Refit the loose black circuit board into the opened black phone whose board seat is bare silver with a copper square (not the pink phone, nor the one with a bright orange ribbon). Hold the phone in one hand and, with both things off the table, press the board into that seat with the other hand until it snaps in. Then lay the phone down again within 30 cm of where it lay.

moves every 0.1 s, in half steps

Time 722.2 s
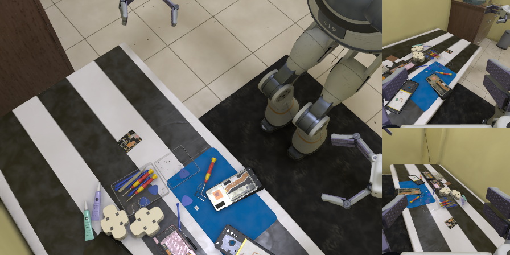C564 R469703426505522403404476489120e513670525 L571704324411534530526485595120e683672336

R500500500500500500460 L500500500500500500466
R498508494503504497460 L494506502499496498500
R495520485511510495460 L487518506499490496500
R490540465518516491500 L474538512500484494500
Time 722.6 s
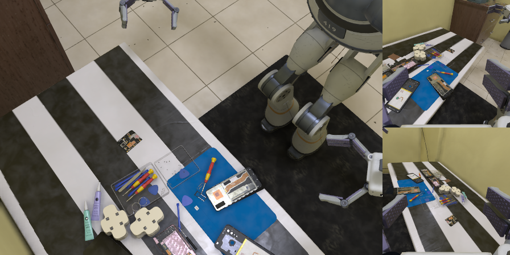C564 R468706424502526403403479492117e513670525 L570706325410536526522485596112e682672335

R484560446521522487500 L461558518500478492500
R485560448517522489460 L461556518500480492500
R490542467513516494460 L474538512500486494500
R495524483508508498463 L488520508
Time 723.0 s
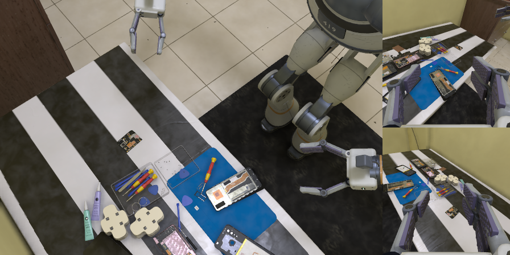C564 R466716415492536407401485502047e506668520 L563716327410540515510484598086e678669330

R496518487506506498500 L491516505499496498500
R494516487504506499500 L490516503499496498500
R497514488503506497500 L490516503499494498500
R497514488503506497500 L493514504499494498500
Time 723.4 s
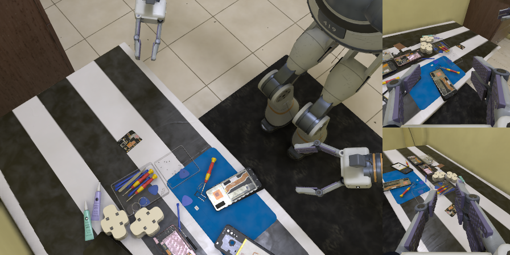C564 R465719412490539408401487506031e504667517 L561719328410541512506484599086e675669327

R496516487504506499500 L493516504499496498500
R496516487504506499500 L491514505499496498500
R496516487504504499500 L488510503
R497514488503504497500e493502492 L489510505500496500500e481488485
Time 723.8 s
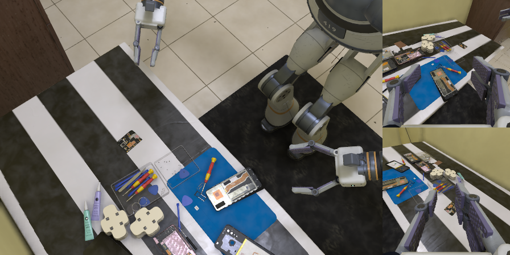C564 R464722410487541410401488509031e501667514 L559721329410542510504484599086e672668325

R497516488503506497500 L489512505499496498500
R491528478505510496500 L482526509501492496500
R487546462509516495500 L472544512500486494500e464534477
R485558450513522494500 L463558515499482490500e458562479
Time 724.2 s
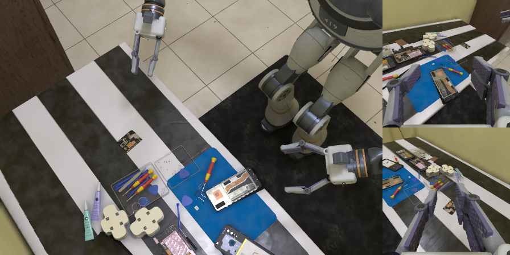C564 R462729404481546413402490516031e497667509 L555727331410543506499484599086e666667321

R486578444514528492500 L458578519499476488500
R481576435512534492500 L447580524499470488500
R477592430512538492500 L443592525500472487500
R477594428511540495500e484590409 L444588523499474490500
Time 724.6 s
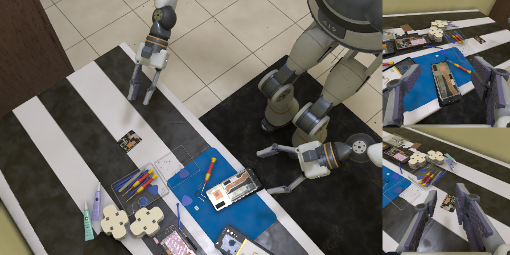C564 R458745391466555424407493537031e491679495 L545744335414550490480485597086e655687318

R475594430510540497500e495592404 L445588520499474490500
R476598434508542498500e505590396 L447590520499472490500
R477588442504542501500 L454584514499472488500
R480580452503542503500 L464576511499474488500
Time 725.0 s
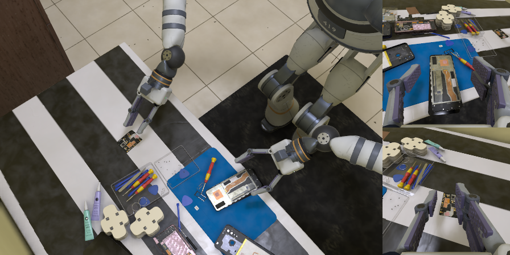C564 R454764379448558438421493560031e491697475 L535761338422556474461488591086e639706323

R483560470501536504500 L474556503497478490500
R489542483499530504500 L483540499498482494500
R494522493499518502500 L491520498499488496500
hold
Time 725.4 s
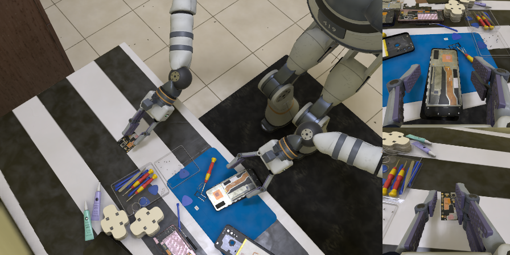C564 R452772375437558448432492573031e496706464 L532769338427559465451490587086e631714327

R498500499501502502500
hold
hold
R496516495
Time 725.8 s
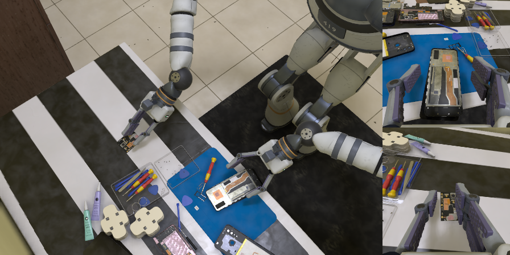C564 R451772375436557448433491573031e496706464 L532768338427559465451491587086e630714327

R495534489
R497538490
R499528496
R500518500
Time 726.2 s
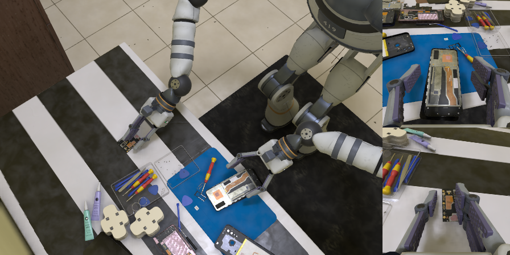C564 R451778374436557448433491573031e499709460 L532768338427559465451491587086e630714327

R499514498
hold
R500510500
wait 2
R506510505502498493500
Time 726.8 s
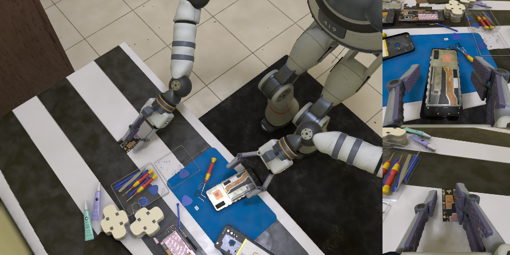C564 R451778373435557449433490573032e499710459 L532768338427559465451491587086e630714327

R514510513505498490500
R528512523510500485500
R541512534515500479500
R552512543519500473500
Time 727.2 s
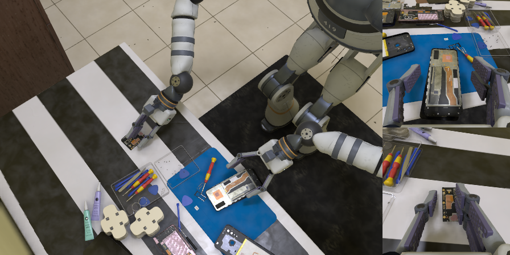C564 R455778377440564452432491573032e497707462 L532768338427559465451490587086e630714327

R560514549523500470500
R563514552524500468500
R563516552526500467500
R560516549524500468500
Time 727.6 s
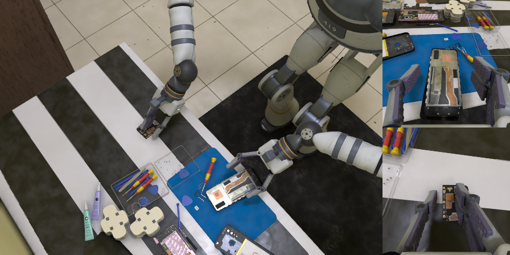C564 R466779386454581463430493571032e492700467 L532768338427559465451490587086e630714327

R555516544521500471500
R542516536517500478500
R528514525512502484500
R515506516512502484500
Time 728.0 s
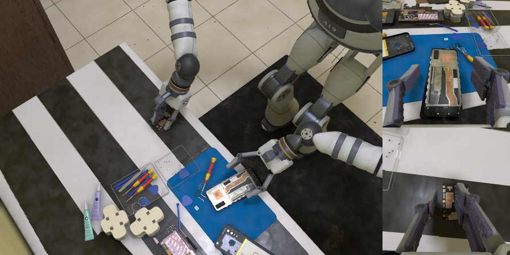C564 R473779392465589472429494571031e491697468 L532768338427559465451490587086e630714327

R507494510515502479500
R493476506519500473500e489476478
R482460501523500470500e489470470
R471458500526500469500
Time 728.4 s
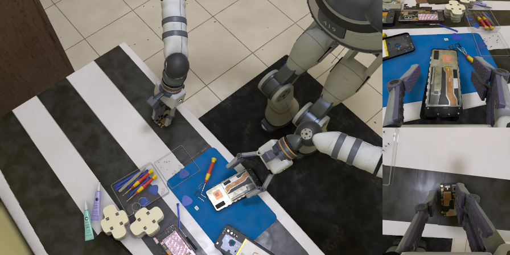C564 R473775394480597484429497570031e489692464 L532768338427559465451491587086e630714327

R464466498524500470500
R466478499521500473500
R475486501515500479500
R489494499509500489500
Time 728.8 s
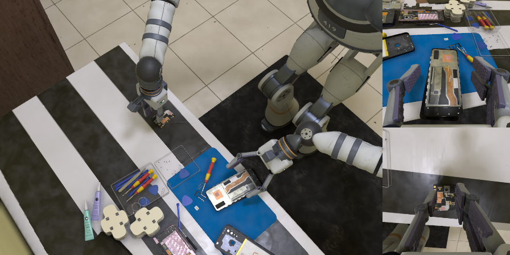C564 R467770393499600499429500570031e489689454 L532768338427559465451491587086e630714328

R496498499
hold
hold
hold
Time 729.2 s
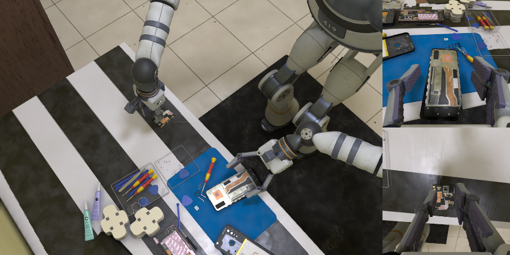C564 R466770393500600500429500570031e489689452 L532768338427559465451491587086e630714328

R499514502 L492512494
R495528506 L485524490
R495540506 L485536490
R497540505 L490540493
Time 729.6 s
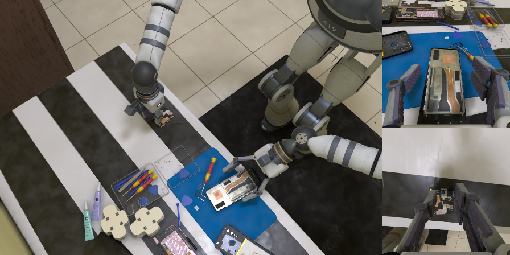C564 R465775394500600500429500570031e490691451 L530773337427559465451491587086e628715329

R501536502 L494538495
R501528502 L498530499
R500520500 L500520500
R498514501 L502514499
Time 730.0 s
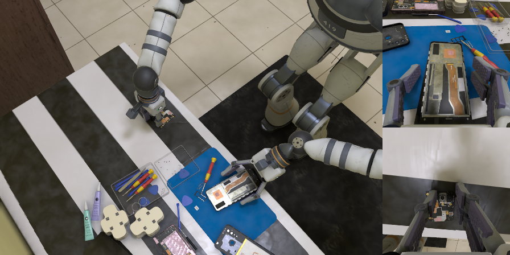C564 R465781394500600500429500570031e492694449 L529779336427559465451491587086e627717331

hold
R500504500
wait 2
R500504500500500500484 L500500500500500500460
L498500501500500500460
L498500501500500500460
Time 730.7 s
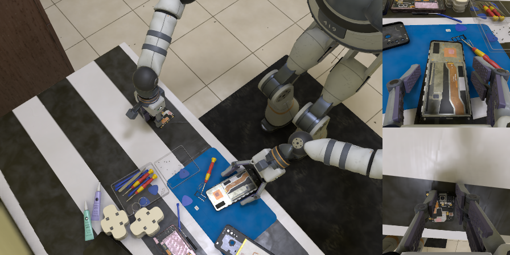C564 R465781394500600500429500570031e492694449 L529779336427559465451490587086e627718331

hold
L500500500500500500460
L500500500500500500460
L500500500500500500490
R500504500501500502493 L500500500500500500490
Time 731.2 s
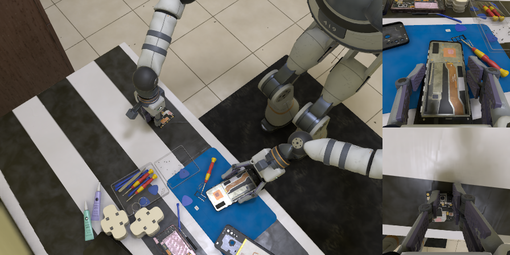C564 R465781394500600500429500570021e492694449 L529779336427559465451490587071e627718331

R500500500501500502504 L500498500500500500490
R500496500 L500492500
R500480500500500500500 L500478500
R500460500 L500460500
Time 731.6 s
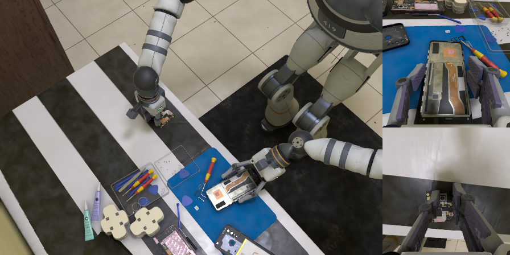C564 R465780394499600500429500570021e491694450 L529778336427559465451490587071e627717330

R501450502 L500450500
R500452500 L500452500
R500466500 L499466498
L499482498
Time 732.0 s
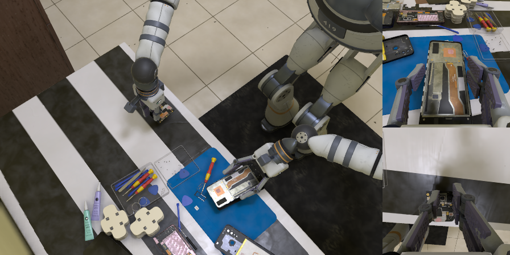C564 R465770394499600500429500570021e489689453 L529769336427559465451490587071e628713327

R501496502
hold
R500500500
hold
R505494494 L499498502500508500500
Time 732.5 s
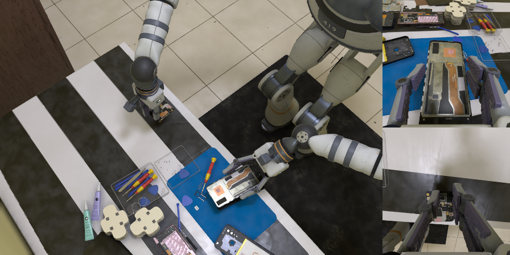C564 R465770394500600500429500570021e489689453 L529768336427559465451490587071e628713327

R510484491 L497494503500518500500
R520470482500498500500 L495488506500530500500
R526460474 L494482508502536499500
R534456467 L495478512502538499500
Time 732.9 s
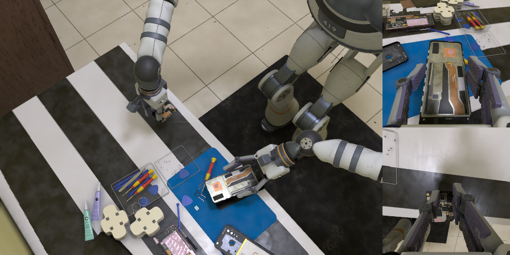C564 R469765391499600500428500569021e488686453 L528766337422559478466490594071e630708323

R539456463501498498500 L494478514500540500500
R543460460501496498500 L494478514500540500500
R544462458 L492480515500540500500
R545466455500498500500 L491480517500540500500
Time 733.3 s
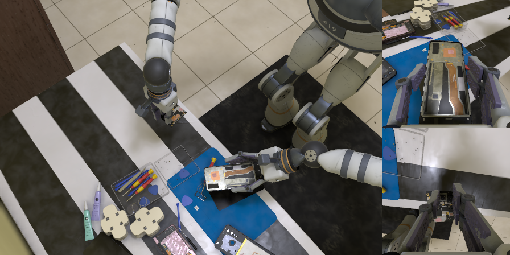C564 R477757383500600500427500568021e488683448 L527762340419559500493490599071e630699317

R545468455500498500500e508494471 L489482520500540500500
R547472455 L489484518500538500500
R549476454499498498500 L489486520502538499500
R550482452499496498500 L488488522499538498500
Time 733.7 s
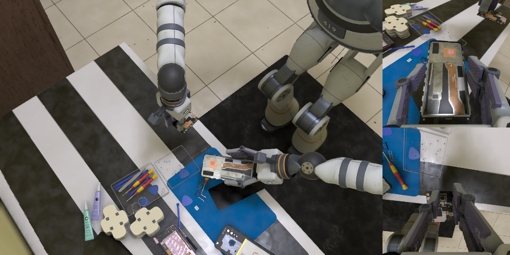C564 R486751374500600500426500567021e490681441 L525759344422559522520490597071e624689312

R550486452 L488490522499538498500
R550492452500498500500 L488492522499538498500
R550498452500498500500 L487494520500538500500
R547506455 L489496520500538500500
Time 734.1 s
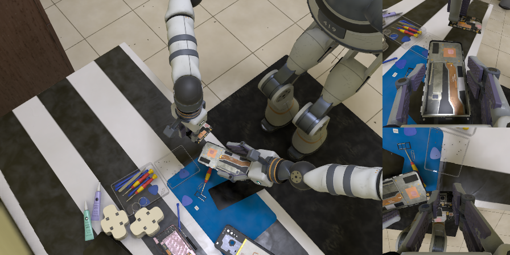C564 R496749365500600501425500566021e495681431 L522757349431559541545490589071e611678311

R544514460498498501500 L491498519499538498500
R531520472498498501500 L494500514498532499500
R522524481 L495500510498526499500
R511522488 L497500505500514500500
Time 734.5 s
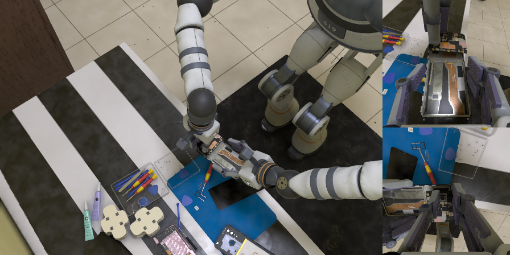C564 R503752359501600501424500565021e499683425 L521757352442559556564490577071e600673313

R505516494
R500508500
hold
hold
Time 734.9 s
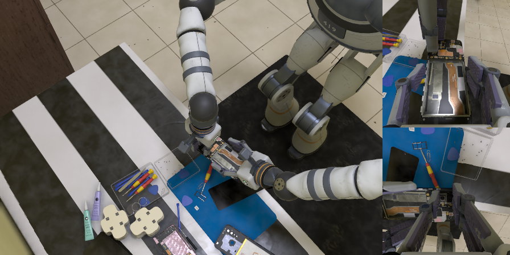C564 R504755358501600500424500565021e500684424 L521757352443559557565490575071e599673314

hold
R500502500
R500504500
R500506500
R500506500
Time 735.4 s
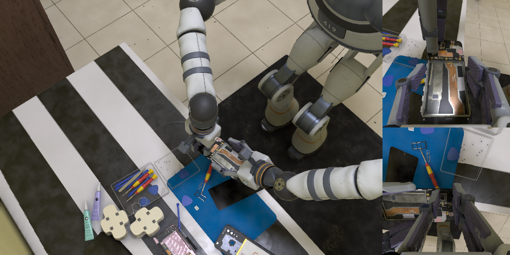C564 R504755358501600500424500565021e500684424 L521757352443559557565490575071e599673314

R500506500
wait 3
R500500500500500500518
hold
hold
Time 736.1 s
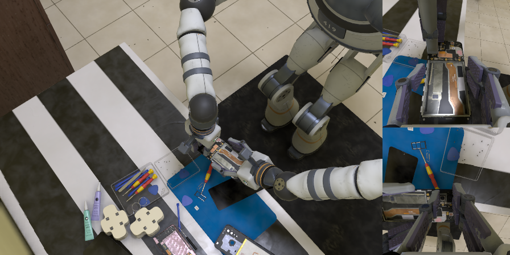C564 R504756358500600500424500565021e500685424 L521757352443559557565490575071e599673314

hold
hold
hold
R500498500497500497500
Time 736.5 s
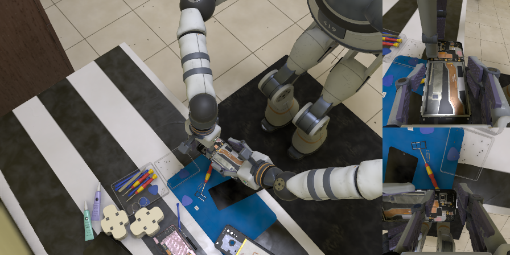C564 R504756358501600500424500565040e500685424 L521757352443559557565490575071e599673314

R499494502493500492500
R498494507485500486500
R497496511479500477500
R500502515474500470500
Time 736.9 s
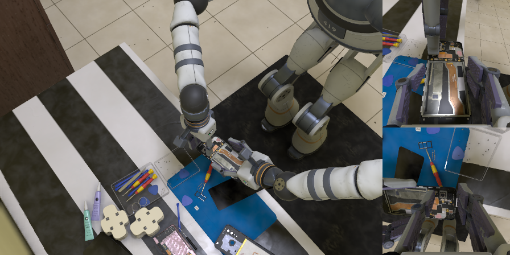C564 R504755359512599489425516564040e497686430 L521757352443559557565490575071e599673314

R501506516474500468500
R503510518474500468500
R503510518472500469500
R505510517471500467500
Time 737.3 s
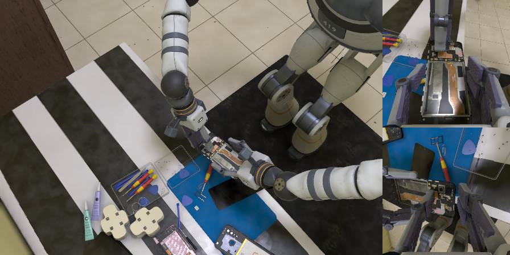C564 R504757363533590471432544558040e493692444 L521757352443559557565490575071e599673314

R506512515472502469500
R508514512474502468500e511546545
R509514510474500468500e518548534
R509512508474500468500
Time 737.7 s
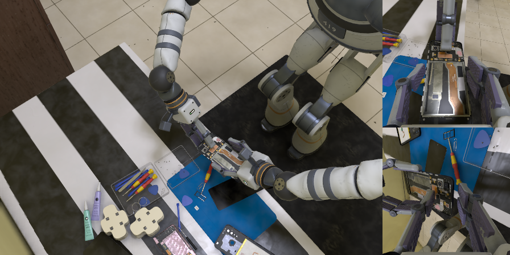C564 R506759365551574456444568548040e494700453 L521757352443559557565490575071e599673314

R507510504475500472500
R507510502479500477460
R506508500482500482500
R504506499490500488500
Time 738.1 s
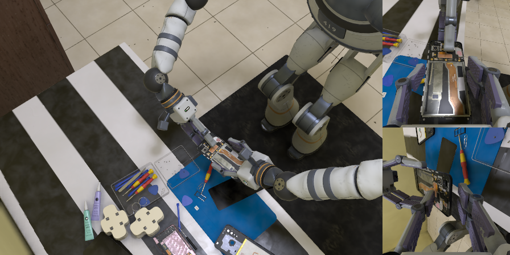C564 R507761366561558447456581538040e498707455 L521757352443559557565490575071e599673314

hold
R502500499500500500500
hold
hold
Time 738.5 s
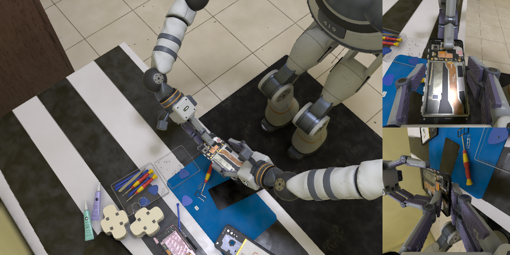C564 R507760366563556446458583537013e498707455 L521758352443560557565491575071e599674314

hold
hold
hold
R502510499504500505534
hold
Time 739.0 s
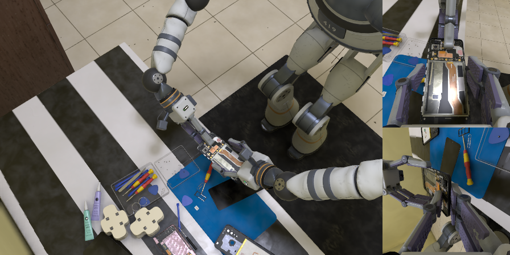C564 R507760366563555446458583536012e499708455 L521758352443560557565491575071e599674314

hold
hold
hold
hold
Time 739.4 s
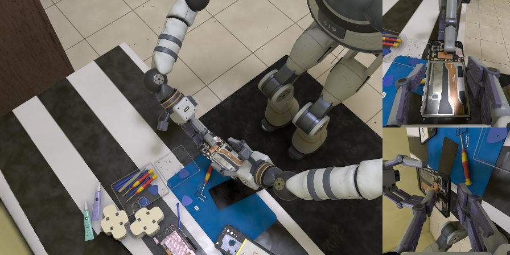C564 R507761366562557446457582537046e499708455 L521757352443559557565490575071e599673314

hold
hold
hold
hold
R490490509 L503500497
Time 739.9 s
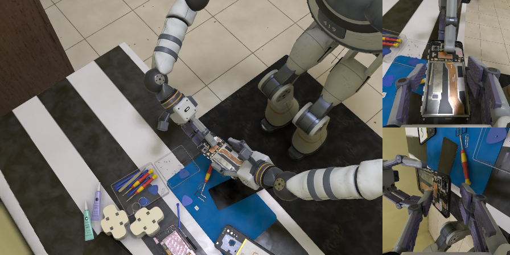C564 R507761365562558447456582537046e498708455 L521757352443559557565490575071e599673314

R478480519 L507500494
R463466532 L511500488500492500500
R455458538 L514500483500482500500
R450454544 L517502478500470500500
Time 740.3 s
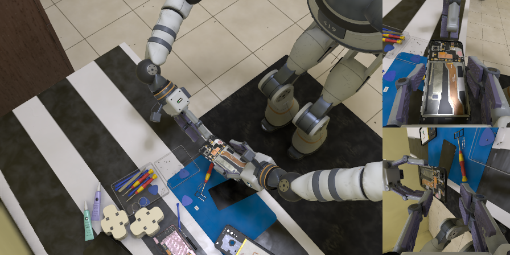C564 R501756371562558447456582538046e495704460 L523757350440559554561490579071e603673312

R450452542 L517504474500464500500
R457460538 L517508472500462500500
R465468529 L515510473502462499500
R477480521 L513514473502462499500
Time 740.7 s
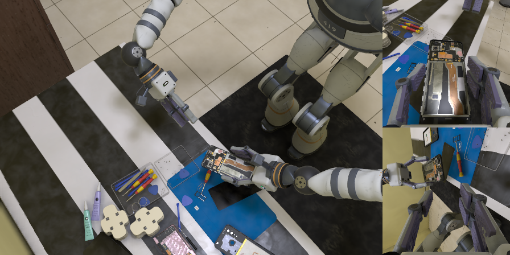C564 R492747378562558446456582538046e492700465 L526758345429560537539490592071e616679310

R483486513 L512518476502462499500
R493492506 L510522478500462500500
L507526481500462500500
L505528482500460500500
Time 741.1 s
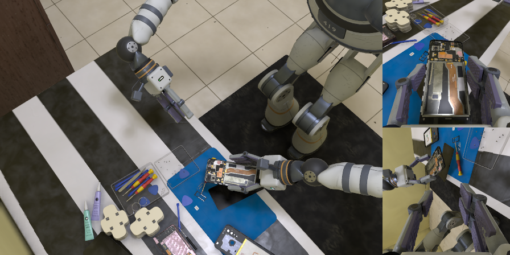C564 R490745380562558447456582538046e492699466 L528763340422561518514489598071e627692314

L504530484500460500500
L503530489500460500500
L502530493500460500500
L501530496498460501500
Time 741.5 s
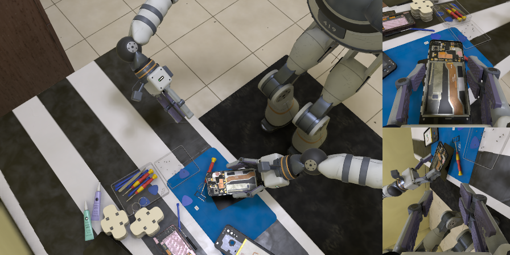C564 R490745380562558447456582538046e492699466 L529769337421561496487489599071e633706321

L501532496498460501500
L499530498500462500500
L500530500500462500500
L498526501500468500500
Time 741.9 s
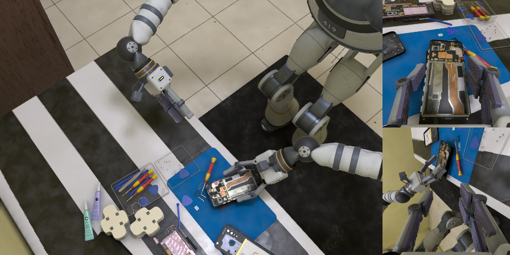C564 R490745380562558447456582538046e492699466 L529775336425562475461490591071e632717330

L499522502500474500500
L498516501
L501514502
L500508500
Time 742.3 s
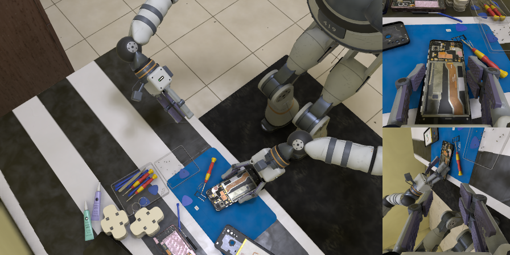C564 R490745380562558447456582538046e492699466 L529779336429562466450490586071e630721335

L499506502
hold
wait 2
L501502502500500500515
hold
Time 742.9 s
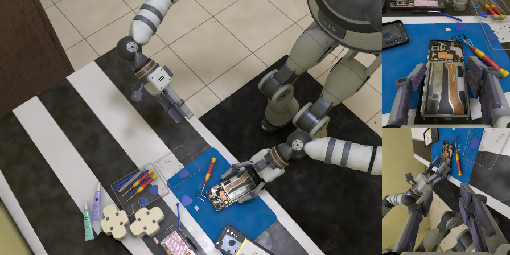C564 R490745380562558447456582538046e492699466 L529779336429561466451491586071e630721335

hold
hold
hold
hold
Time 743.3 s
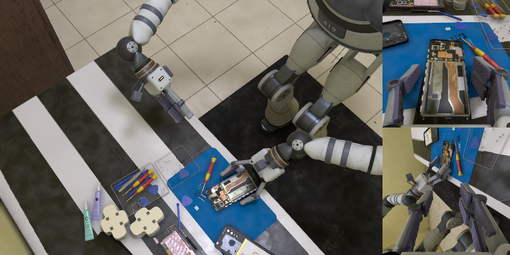C564 R490745380562558447456582538046e492699466 L529780337429561466451490586086e630722335

L500492500
L502478499
L509458504
L517434509
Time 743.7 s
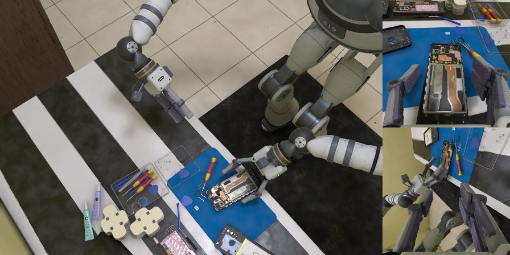C564 R490745380562558447456582537046e492699466 L530774337429561466451490586086e631720334

L530418518e529478479
L542408523e536476481
L543420525
L533440520
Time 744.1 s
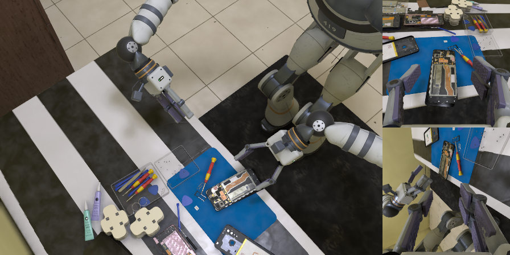C564 R490745380562558447456582537046e492699466 L538757342429562466451490586086e638715330

L520468513
hold
hold
hold
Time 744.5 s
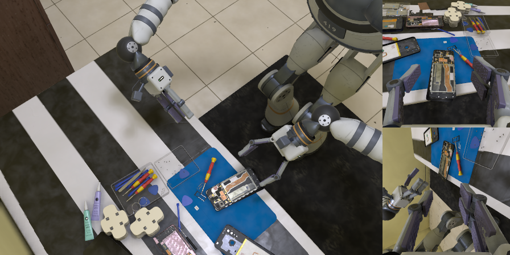C564 R490745380562558447456582538046e492699466 L540755343429561466451490586086e639714329

L500500500
hold
hold
hold
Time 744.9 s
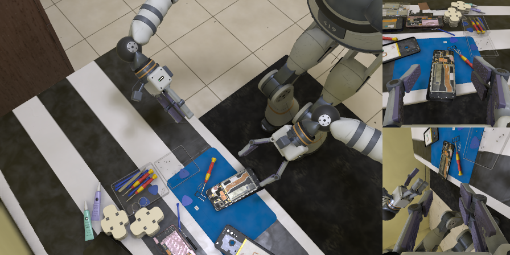C564 R490745380562558447456582538046e492699466 L540754343429561466451490586086e639714329

hold
hold
hold
hold
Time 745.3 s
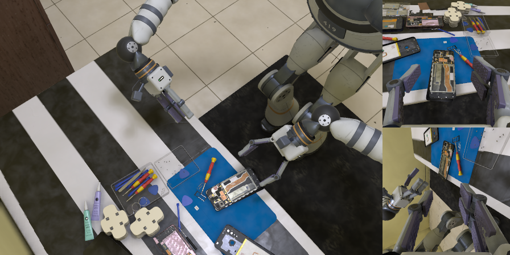C564 R490745380562558447456582538046e492699466 L540754343429561466451490586086e639714329

done
